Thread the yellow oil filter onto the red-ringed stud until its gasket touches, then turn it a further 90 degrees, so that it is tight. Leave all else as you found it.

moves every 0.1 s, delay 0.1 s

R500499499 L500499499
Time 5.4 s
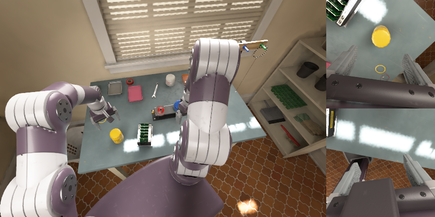C554 R532659350501600499582500557094e526544310 L429664342500600499418499443094e436561291

R507499504 L500504499500496500500
R518499512 L499511498500490500500
R529499520 L499518498501487500500
R535499523 L499524499501486500500
R537499525 L499527498500485500500
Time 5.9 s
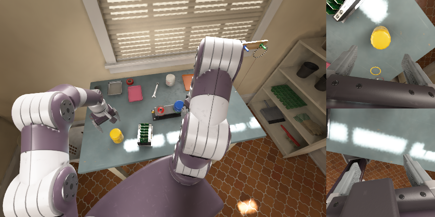C554 R542659356500600499582501557094e530546314 L429670343500600500427500431094e436564293

R537499526 L499527498500485500500
R535499523 L499525498501486500500
R531499520 L499520498501486500500
R522499514 L499512498501489500500
R509499505 L499504498
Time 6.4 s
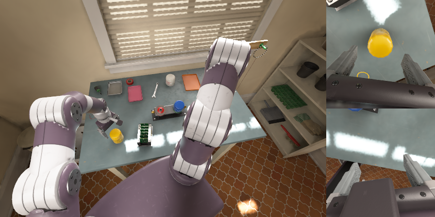C554 R560659368500600499582501557094e539551323 L428684342500600499449499414094e435573297

R502498500
hold
L500499499
hold
hold
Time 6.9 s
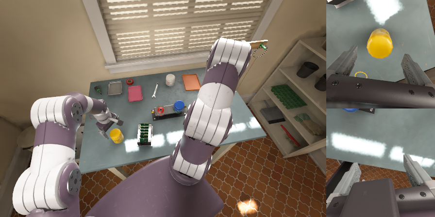C554 R561659369501600499582500557094e541552324 L428684342500600500450500413094e435574298

R499498498 L500498498
L500498498
hold
hold
L500502499500499500500
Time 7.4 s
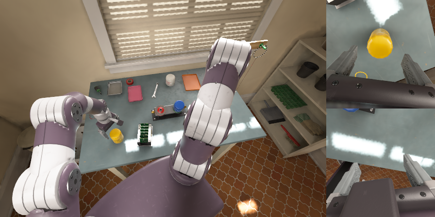C554 R561659369501600499582500557094e540552324 L428684342500600500450500413094e435574298

L500513499500492500500
L500526500500485500500
L500535500500482499500
L500537499500483499500
L499531498500489500500
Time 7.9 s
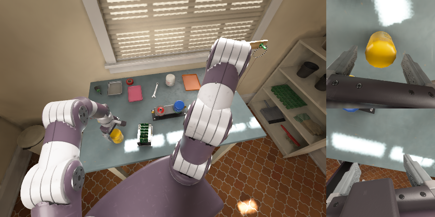C554 R561659369501600499582500557094e540552324 L428696343500600499470499405094e434582301

L499520498
L500510498
hold
hold
L500499499500500500460
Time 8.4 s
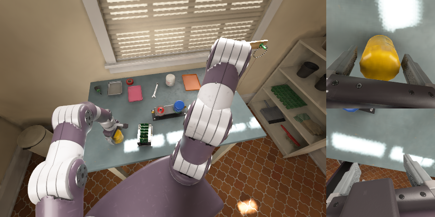C554 R561659369501600499582500557094e540552324 L428704342500600499476499403094e434590303

L500499499500500500460
L500499499501500500460
hold
L499499499500500500500
L499499498499500500460
L500499498500500500490
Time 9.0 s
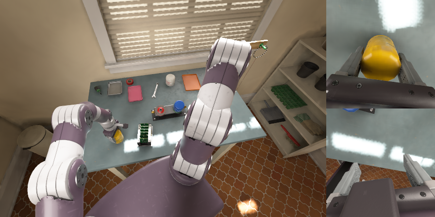C554 R561659369501600499582500557094e540552324 L428704342500600499476499403069e434590303

L500499499500500500490
L500499499500500500490
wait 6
L499499498
hold
hold
hold
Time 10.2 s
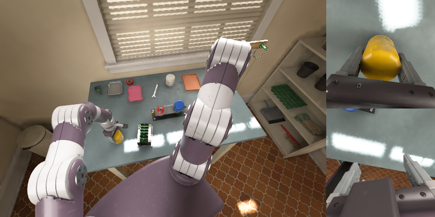C554 R561659369501600499582500557094e540552324 L428704342500600500476500403069e434590303

L500486499500495500500
L500472499500490500500
L500459499500489500500
L501452499500489500500
L506449500500489500500
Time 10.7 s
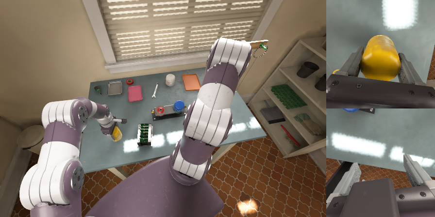C554 R561659369501600499582500557094e541552324 L428692342500600500489500401069e434581301

L512450501499489500500
L522456503499489500500
L532463505500488499500
L541473506500488499500
L546481507501489500500
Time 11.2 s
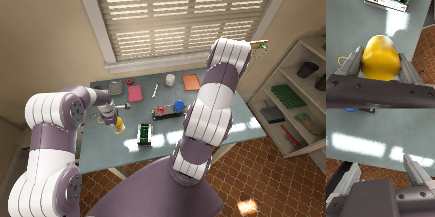C554 R561659369501600499582500557094e541552324 L439669344500600500511500401069e440565294

L548488508505490500500
L549491510509491501500
L549492509511491501500
L550492509512491501500
L549493509512492500500
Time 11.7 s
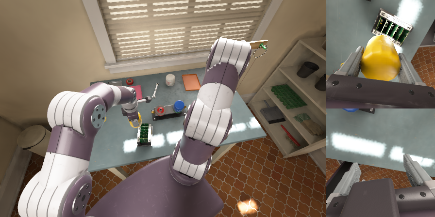C554 R561659369501600499582500557094e540552324 L465664350497599512529513405069e455562291

L548493510512492500500
L541493508512491499500
L531494506512492499500
L517495503508496499500
hold
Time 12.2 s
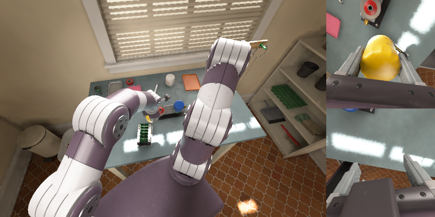C554 R561659369501600499582500557094e540552324 L486662355493594533543532415069e468563287

L500498499
hold
B501499500
B505492500
B513480500
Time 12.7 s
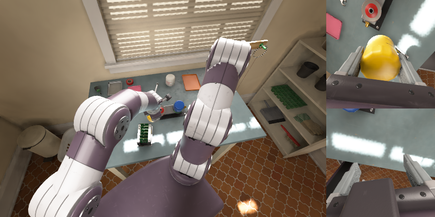C554 R561659369501600499582500557094e540552324 L487661355494594533543533416069e470563287

B521469501
B523466501
B518473500
B510486500
hold
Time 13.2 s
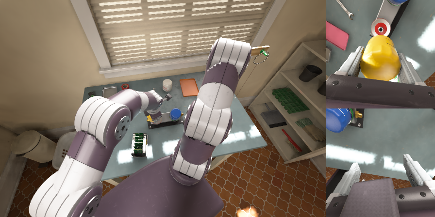C555 R560660368500600498582501557094e538552319 L486662354493594532543532415069e468563282

hold
hold
hold
hold
hold
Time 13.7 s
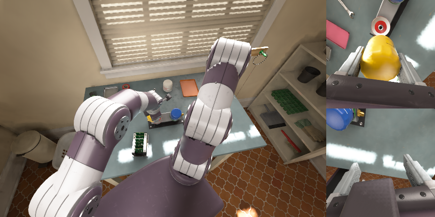C554 R561659370501600499582500557094e540552325 L487661356494594533543533416069e470563288

hold
hold
hold
L506507506500496499500
L513517514500493498500
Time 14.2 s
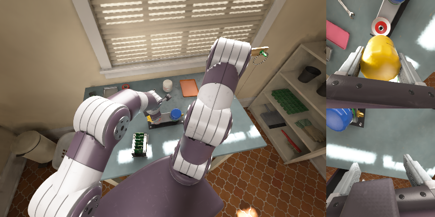C554 R561659369501600499582500557094e540552325 L487661356494594533543533416069e470563287

L512526518501491498500
L508532518501491497500
L503536515501491497500
L499536513502491497500
L498529509502491497500
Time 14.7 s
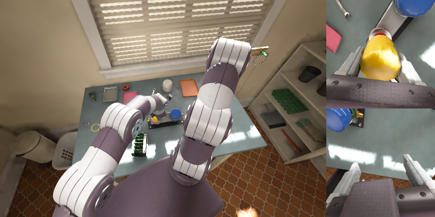C554 R560659369501600499582500557094e540552324 L491679365492595532558530424069e474579295

L498518505502492497500
L498508502501495498500
L499501499
hold
hold
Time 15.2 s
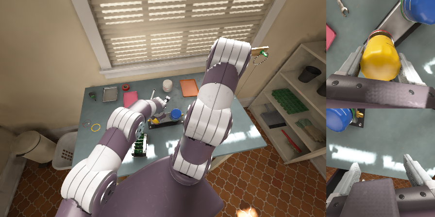C554 R561659369501600499582500557094e540552324 L490686367492594532566529431069e474588298

L500498499
L501499500
L501501501
L500502501
L499502500
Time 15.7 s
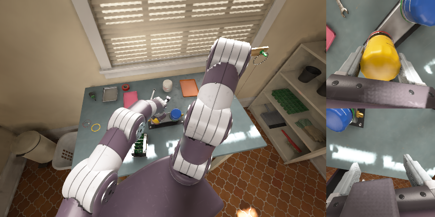C554 R561659369501600499582500557094e540552324 L491687368492594532566529431069e474589298

L499502500
L499503500
L500498498
L500498499
hold
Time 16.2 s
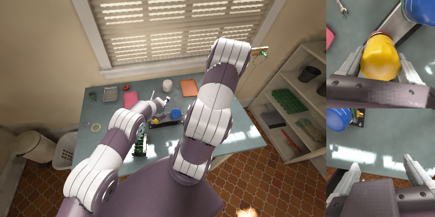C554 R561659369501600499582500557094e540552324 L491688368492594532566529431069e474591299

hold
hold
hold
L500499500499521508500
L500499500497541515500
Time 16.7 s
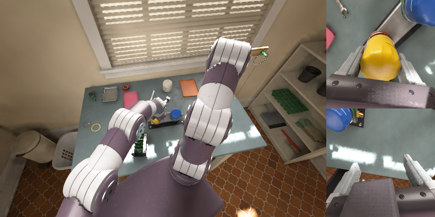C554 R561659369501600499582500557094e540552324 L491688368492594532563530428069e474591299

L500499500496548517500
L500499500496549517500
L500499500496550517500
L500499500496550517500
L500499500495550517500
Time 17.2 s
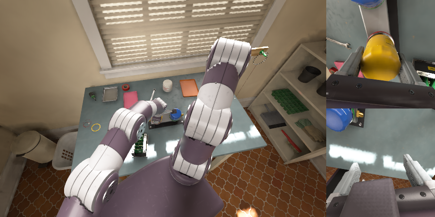C554 R561659369501600499582500557094e540552324 L491688368492594533473530409069e475591299

L500499501495549517500
L500499501496549518500
L500499501496549518500
L501499501496549517500
L501499501496549518500
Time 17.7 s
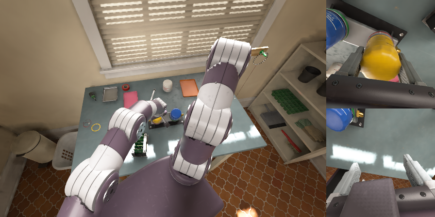C554 R561659369501600499582500557094e540552325 L491688369492594533405503468069e475590300

L501499501496549518500
L501499501496550518500
L501499501496550517500
L501499501496549517500
L502499501496549517500
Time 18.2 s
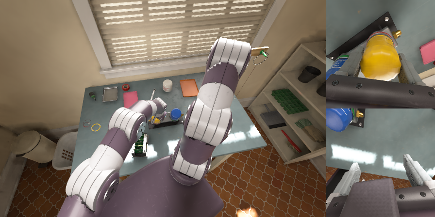C554 R561659369501600499582500557094e540552325 L491688369492594533422473556069e475590300

L502499501496549517500
L502499501496549517500
L502499500495550517500
L502499500495550517500
L502499500495550518500
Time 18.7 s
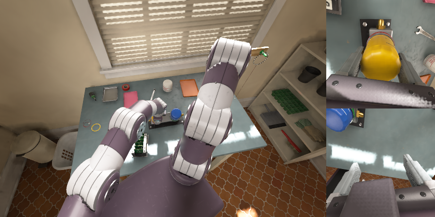C554 R561659369501600499582500557094e541552325 L491688369492594533507467594069e475590300

L501499500495550518500
L501499500495550518500
L501498500495549518500
L501498499495549518500
L501497499496549518500
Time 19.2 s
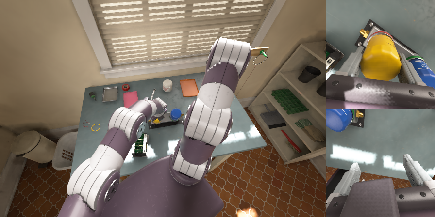C554 R561659369501600499582500557094e540552324 L491688369492594533587490548069e475590300

L501497499496549518500
L501497499496549518500
L501496499496546517500
L501496499497529510500
L502496499499511504500
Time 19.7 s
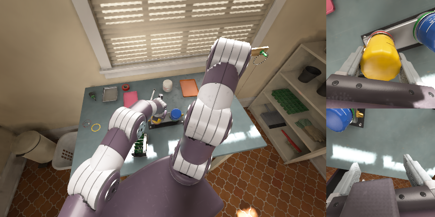C554 R561659369501600499582500557094e540552324 L491688368492594533592520465069e475590299

hold
hold
L500498498
hold
hold
hold
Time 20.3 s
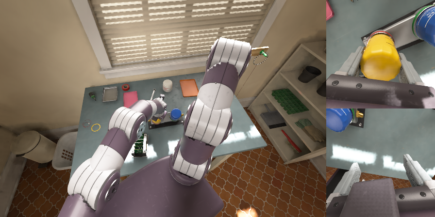C554 R561659369501600499582500557094e540552324 L490688368492594533590521461069e475590299

L501497499502478492513
L501497499503456485500
L501497498504448482500
L500499498504448482500
L499500499504448482500
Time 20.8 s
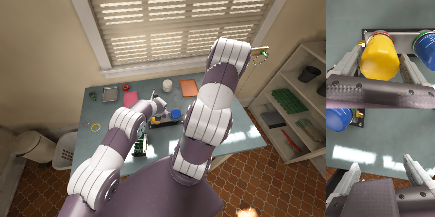C554 R561659369501600499582500557094e540552324 L491687368492594532599505512082e475590299

L499501499504448482500
L499500499505448482500
L500499498505448482500
L500499498504448482500
L500499499504448482500
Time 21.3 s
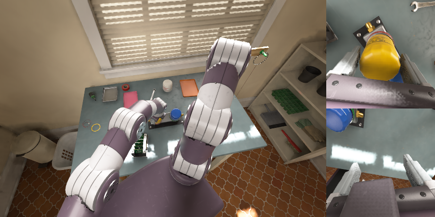C554 R561659369501600499582500557094e540552324 L491688368492594533542473587082e474591299

L499500498504448482500
L499499498504447482500
L500499498504448482500
L500499499504448482500
L500498499504448482500
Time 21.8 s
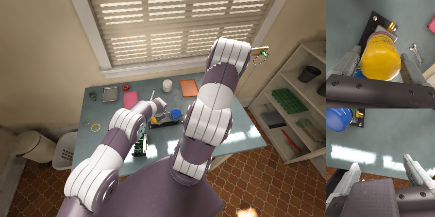C554 R561659369501600499582500557094e540552324 L491688368492594532442469575082e474591299

L499499498504448482500
L500498499505448482500
L500499499505448482500
L500499498505448482500
L500499498504448481500
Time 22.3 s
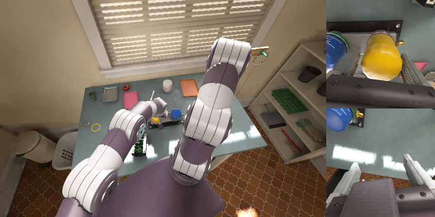C554 R561659369501600499582500557094e540552324 L491688369491594533401495489082e474592299

L500498499504449481500
L499499499504449482500
L499499498504448482500
L500499498504455485460
L500498499501492498460
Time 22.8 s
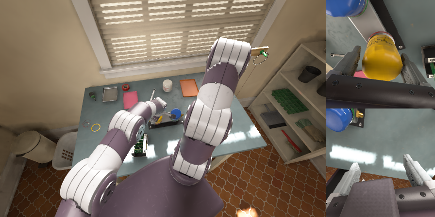C554 R561659369501600499582500557094e540552324 L491688368492594532458526413082e474593298

L501498500498531510460
L501498500497550517490
L501498500496553518490
L501498500496553518490
L501498500496554518500
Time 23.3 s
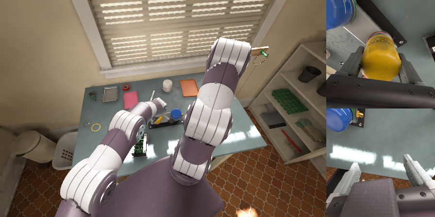C554 R561659369501600499582500557094e540552324 L491688368492594532423514438069e474592298

L501498500496554518500
L501498500496554518500
L501498500496554518500
L501498500495554518500
L501498500495553518500
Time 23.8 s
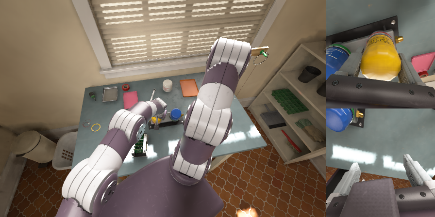C554 R561659369501600499582500557094e540552324 L490688368491594533407481531069e474592299

L501498500496554518500
L502498500496553518500
L502498500495553518500
L502498499495554518500
L501498499495554518500
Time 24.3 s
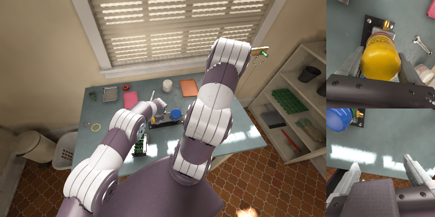C554 R561659369501600499582500557094e540552324 L491688369491594533483466592069e475591299

L501498499494553518500
L501498499494551518500
L501498499496539514500
L501498499497526509500
L501498499497520507500
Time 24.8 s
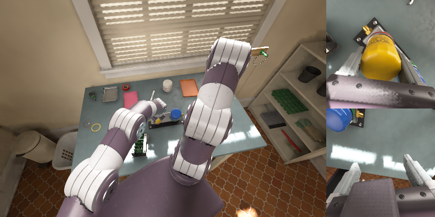C554 R561659369501600499582500557094e540552324 L491688369492594533571481568069e475591299

L501498499498518507500
L501498499498518507500
L501498499498520508500
L501498499497532512500
L501498499496546517500
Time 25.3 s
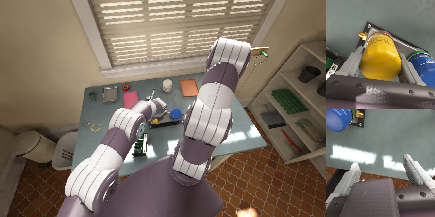C554 R561659369501600499582500557094e540552324 L491688368492594533591493540069e475591299

L501498499495552519500
L501498499495550518500
L501498499497531511500
L501498499499512504500
hold
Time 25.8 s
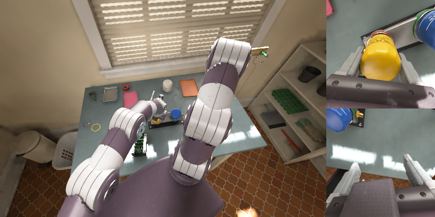C554 R561659369501600499582500557094e540552324 L491689368492594533591520464069e475591300

hold
L501498499502479493513
L501498499503457485500
L500499499504449482500
L499499499504449482500
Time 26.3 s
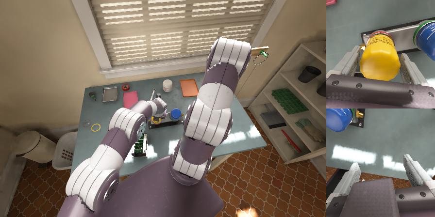C554 R561659369501600499582500557094e540552324 L491688368492594532599511493082e474591299

L499499498504448482500
L500498498504448483500
L500499498504448483500
L500499499504448482500
L500499499504449482500
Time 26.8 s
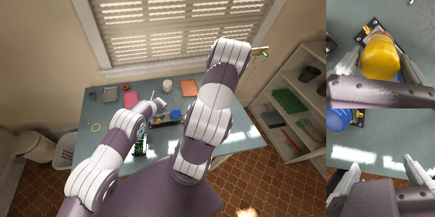C554 R561659369501600499582500557094e540552324 L491688369492594532558478578082e474592299

L499499499505448482500
Re501502501 L499498498505448482500e501498502
L500499498504448482500
L500499498504448482500
L500500498504448482500
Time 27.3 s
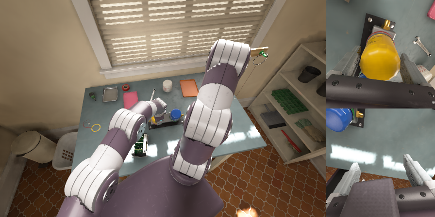C554 R561660369501600499582500557094e540553324 L491689369492594533460467586082e474592299

L500499499504448482500
L500498499504448482500
L499498498505448482500
L499499498505447481500
L500499499505448481500
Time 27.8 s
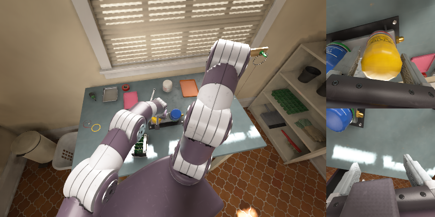C554 R561660369501600499582500557094e540553324 L491689368491594532401488509082e474593299

L500499499504448482500
L500499498504448482500
L500499498504448482500
L500498499504448482500
L499499499504454484460
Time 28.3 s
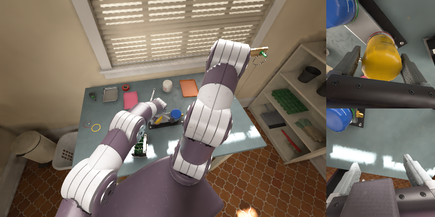C554 R561660369501600499582500557094e540553324 L491689368492594532440521423082e474593298

L499499498501490496460
L501498500499528509460
L501498500497546516490
L501498500496549517490
L501498500496550517490
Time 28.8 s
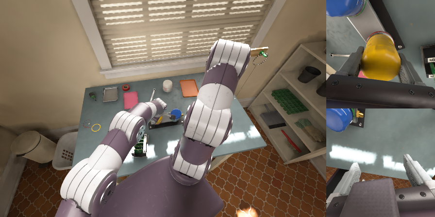C554 R561660369501600499582500557094e540553324 L491689369492594533440521423069e474593298

L501499499496550517500
L501499499496548516500
L501499499496549517500
L501499499495550517500
L501499499495549517500
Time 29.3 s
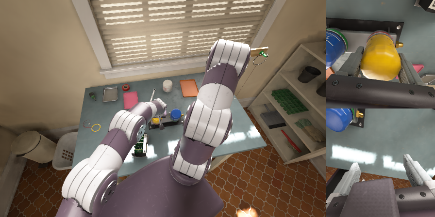C554 R561660369501600499582500557094e540553324 L491689369492594533400491501069e474593299

L501499499496549517500
L501499499496549517500
L501499499495549517500
L501499499495549517500
L501499499495549516500
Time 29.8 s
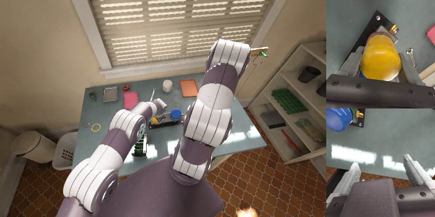C554 R561660369501600499582500557094e540553324 L491689369491594533447467578069e475592299

L501499499495548516500
L501499499495549517500
L501499499495549517500
L501499499495548517500
L501499499495549518500
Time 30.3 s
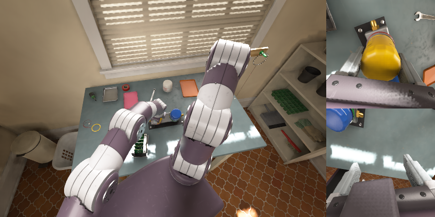C554 R561660369501600499582500557094e540553324 L491689369492594534539472588069e475592299

L501499499495549518500
L500499499495548518500
L500499499495548518500
L500498499496545517500
L501498499497529511500
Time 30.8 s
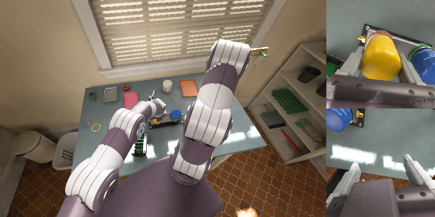C554 R561660369501600499582500557094e540553324 L491689369493594533598500522069e474592300

hold
hold
hold
L500499499500500500500
hold
hold
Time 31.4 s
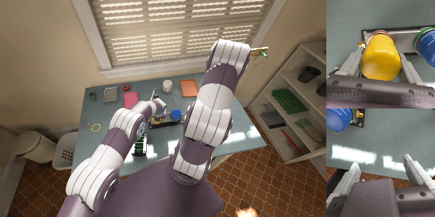C554 R561660369501600499582500557094e540553324 L491689368493594532600509497069e474592300

hold
L500499499502479493514
L500498500503457486500
L500499499504449483500
L500499498504447482500
L500498498504448482500
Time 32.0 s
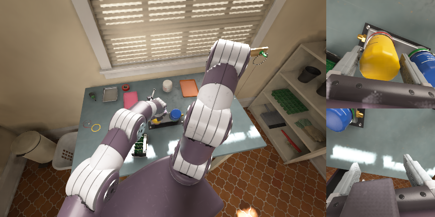C554 R561660369501600499582500557094e540553324 L490689369492594532589492546083e474592299

L499499498504448482500
L499499498504448482500
L500499499504448482500
L500499499504448482500
L500499498504447482500
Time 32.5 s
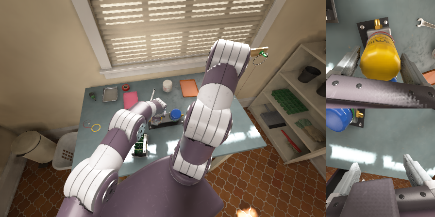C554 R561660369501600499582500557094e540553324 L491689369492594532505468595083e474593299

L500499498504448482500
L500498499505448482500
L499499498504449482500
L500499498504448482500
L500499499504448482500
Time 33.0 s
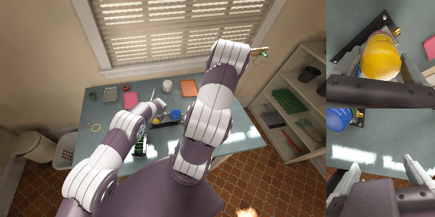C554 R561660369501600499582500557094e540553324 L491689369492594533416476549083e474593299

L500499499504448482500
L499499498504448482500
L499499498504448482500
L500499498505448482500
L500498499505448482500
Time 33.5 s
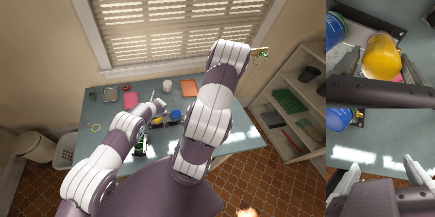C554 R561660369501600499582500557094e540553324 L490689369492594532411508454083e474594298

L500499499504449482500
L500499499504449482500
L500499498505448482500
L500498498504455484460
L499499498501492497460
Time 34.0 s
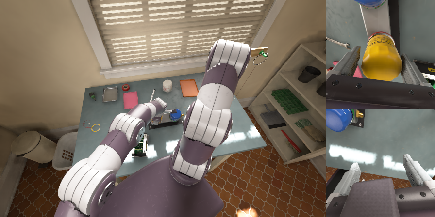C554 R561660369501600499582500557094e540553324 L491689369492594532495532405083e474595297

L499499499498531511460
L500499500496549517490
L500499500496552518490
L500499500496553518490
L500499500495553518500
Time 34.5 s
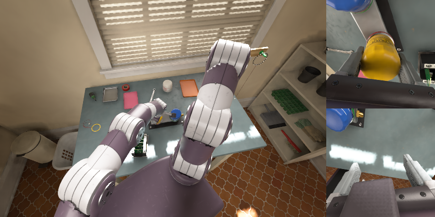C554 R561660369501600499582500557094e540553324 L491689369492594533451525416069e474595298

L500499500495552518500
L500499500496553519500
L500499500496553519500
L500499500496552518500
L501499500496552518500
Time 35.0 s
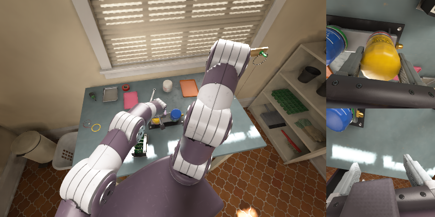C554 R561660369501600499582500557094e540553324 L491689369492594533401496486069e474594298

L501499500496553518500
L501499500496553518500
L501499500496553518500
L501499500495553518500
L501499500495552518500
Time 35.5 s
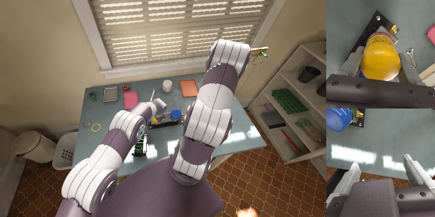C554 R561660369501600499582500557094e540553324 L490689369492594533448467579069e474593299

L501499500495553518500
L501499499495552518500
L501499499495552518500
L501499499495553519500
L501499499495552519500
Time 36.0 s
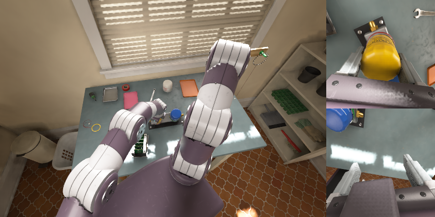C554 R561660369501600499582500557094e540553324 L491689369492594534546474585069e475592299

L501499499495552519500
L501499499495552519500
L500499499495548518500
L500499499497531512500
hold
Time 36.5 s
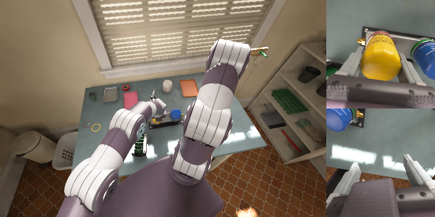C554 R561660369501600499582500557094e540553324 L491690369493594533599505509069e474592300

hold
L500499499499500501500
hold
hold
L501499499501479493514
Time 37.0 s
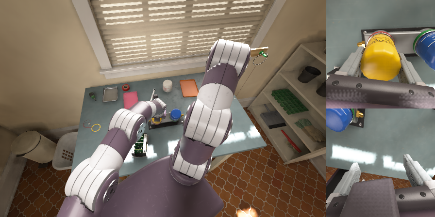C554 R561660369501600499582500557094e540553324 L491690369492594533600508499069e474592300

L501499499503458486500
L500499499504451484500
L499499498504450483500
L499499498503450483500
L500498499504450483500
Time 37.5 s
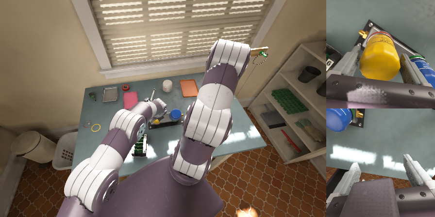C554 R561660369501600499582500557094e540553324 L490690369492594533577485561083e474592299

L500499498504451483500
L500499499504450482500
L499499499504450483500
L499499498504450483500
L500499498504451483500
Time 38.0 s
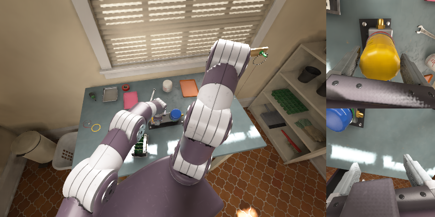C554 R561660369501600499582500557094e540553324 L490690369492594532489467594083e474593299

L500499498504450482500
L500498499504450482500
L500499499504451483500
L500499498504451483500
Re501502501 L499499498504451483500e501499501
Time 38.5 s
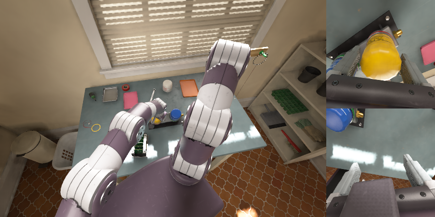C554 R561660369501600499582500557094e540553324 L491689369492594533411479540083e474594298

L499499499504451483500
L500500498504451483500
L500499498504451483500
L500498499504451483500
L500499499504450483500
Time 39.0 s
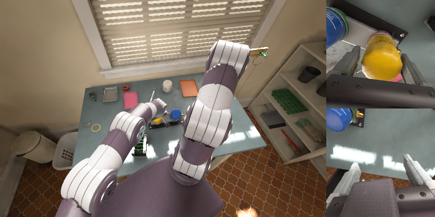C554 R561660369501600499582500557094e540553324 L491690369492594532414510450083e474595298

L500499498504450482500
L500499498505451482500
L499498499505451483500
L499499499504450483500
L500499498504453484500
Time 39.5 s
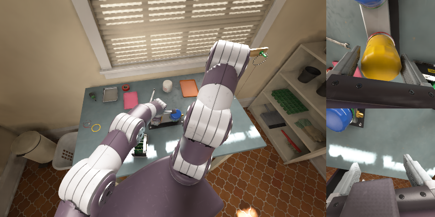C554 R561660369501600499582500557094e540553324 L491690369492594533495532405083e474595298

L500499498503467488500
L500499499502482494500
L499499499501488496500
L500499499501490496500
L500498499501490497500
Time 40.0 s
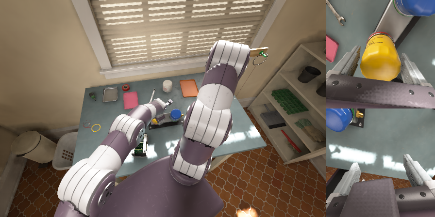C554 R561660369501600499582500557094e540553324 L491690369492594532551532420083e473596297

L500498498501490497500
L500499498501490496500
L499499499501490496500
L499499500501490497500
L500499498500503501460
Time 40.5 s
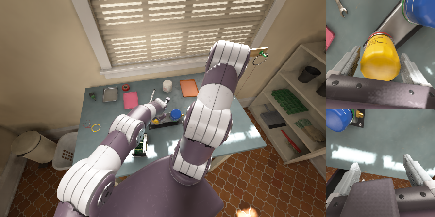C554 R561660369501600499582500557094e540553324 L491690369492594533568529433083e473596297

L500499498498527509460
L500499498497544515460
L500499499496550518490
L499499499496551518490
L499499499496551517490
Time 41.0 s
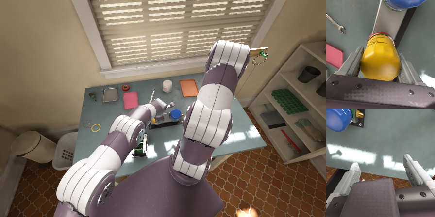C554 R561660369501600499582500557094e540553324 L491690369492594533521534408069e473597297

L500498499495550517500
L500498499495549517500
L500498500496550518500
L500498500496550518500
L500498500496549517500
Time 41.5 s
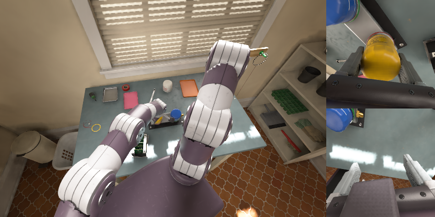C554 R561660369501600499582500557094e540553324 L491690369492594533428518432069e474595298

L500498500496550518500
L500498500496549518500
L500498500496550518500
L501498500496550518500
L501498500496549517500
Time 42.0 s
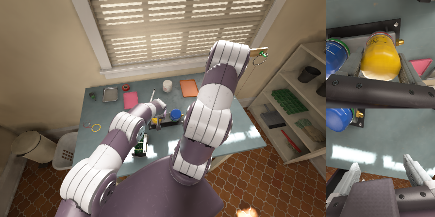C554 R561660369501600499582500557094e540553324 L490690369492594533403485519069e474594298

L501499500496550517500
L501499500496550517500
L501499500496550517500
L501499500495550517500
L501499499496539513500
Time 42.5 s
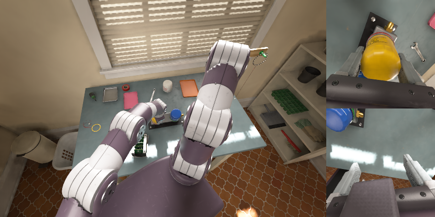C554 R561660369501600499582500557094e540553324 L490690369492594533466466588069e474594299

L501499499498518506500
hold
L500499499500500500500
hold
hold
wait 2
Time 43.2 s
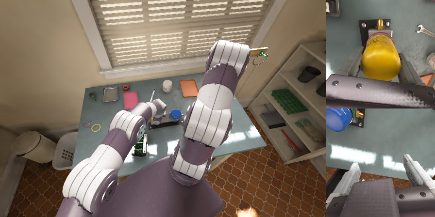C554 R561660369501600499582500557094e540553324 L490690369492594533502467594069e474593299

L500499499499519507500
L500499499497539514500
L500499499496548517500
L500499499496549518500
L500499499496549518500
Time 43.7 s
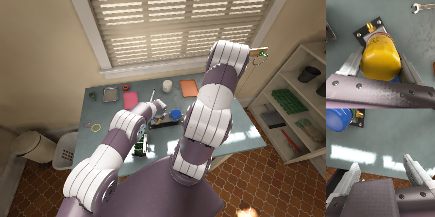C554 R561660369501600499582500557094e540553324 L490690369492594534556476579069e474593299

L500499499495549518500
L500499499495550518500
L499499499496550519500
L499499499496551519500
L500499498496548518500
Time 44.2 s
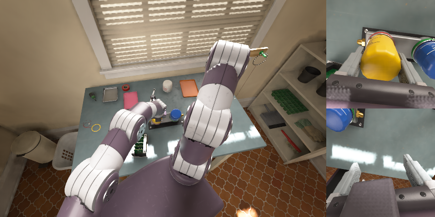C554 R561660369501600499582500557094e540553324 L490690369492594534600506506069e474593299

L500499499497532512500
hold
hold
hold
L500499499500502501513
hold
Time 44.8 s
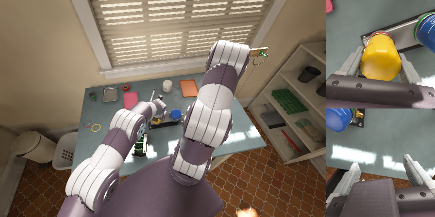C554 R561660369501600499582500557094e540553324 L490690369492594533594518471069e474593300

L499499498500502501500
L499499498
L499499498500497499500
L500499498502478493500
L500499499503462487500
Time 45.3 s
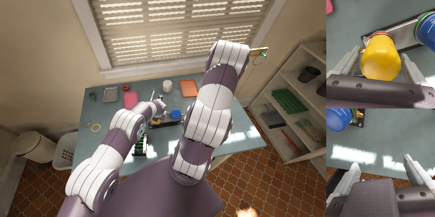C554 R561660369501600499582500557094e540553324 L490690369492594533594518471082e474593300

L500499499503472490500
L499499499501490496500
hold
L500499498500500500460
L500499498500500500460
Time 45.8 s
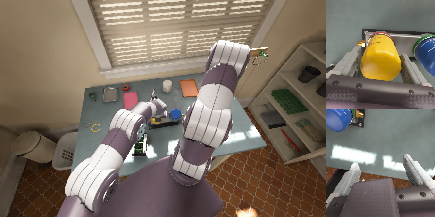C554 R561660369501600499582500557094e540553324 L490690369492594533600506508082e474593299

L500499498500500500460
L500499498500500500490
L500499498500503501490
L500499498499515505490
L500499499498528510500
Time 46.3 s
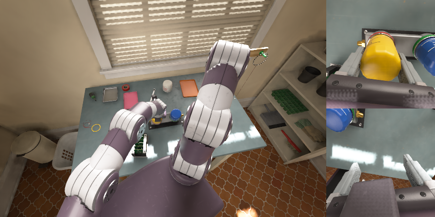C554 R561660369501600499582500557094e540553324 L490690369492594533600506507069e474593299

L499499499497535513500
L500499499497536513500
L500499499499524508500
L499499498499511504500
hold
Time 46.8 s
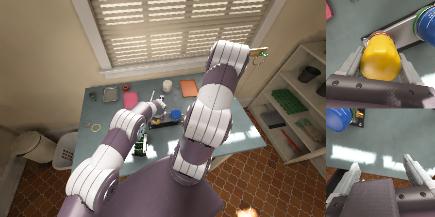C554 R561660369501600499582500557094e540553324 L490690369492594533589522460069e474593300

hold
hold
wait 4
L499498498500502501526
hold
hold
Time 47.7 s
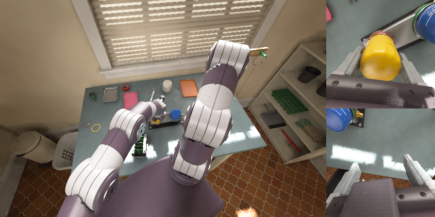C554 R561660369501600499582500557094e540553324 L490690369492594533588522458089e474593299

L500498498
L500497498
L500495497
L501487494
L502476490
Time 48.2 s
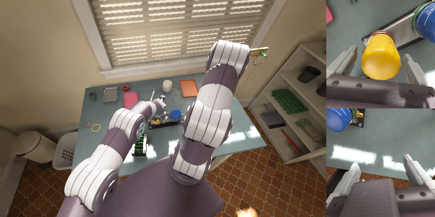C554 R561660369501600499582500557094e540553324 L490689368492594533587523457094e474591299

L503465487
L503458484
L503458484
L502465487
L502477491
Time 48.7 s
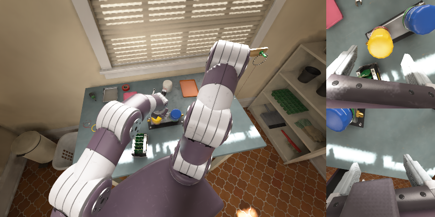C554 R561660369501600499582500557094e540553324 L492670361492594534587523457094e474574293

L501489495
hold
hold
hold
hold
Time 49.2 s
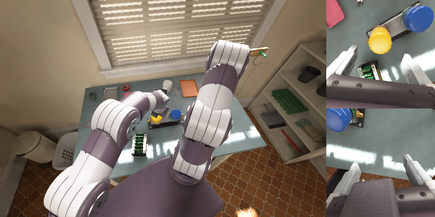C554 R561660369501600499582500557094e540553324 L492666360492594533587523457094e474570290

hold
hold
hold
hold
hold
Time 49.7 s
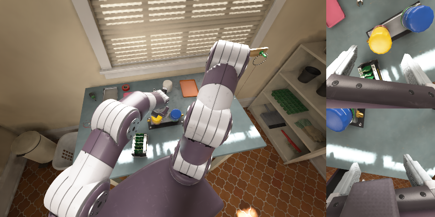C554 R561660369501600499582500557094e540553324 L492666360492594533587523457094e474570290

hold
hold
hold
hold
hold
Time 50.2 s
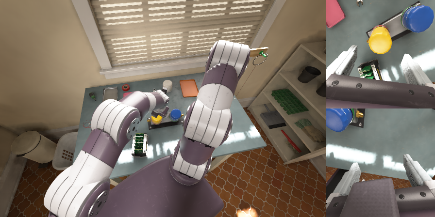C554 R561660369501600499582500557094e540553324 L492666360492594533587523457094e474570290

done
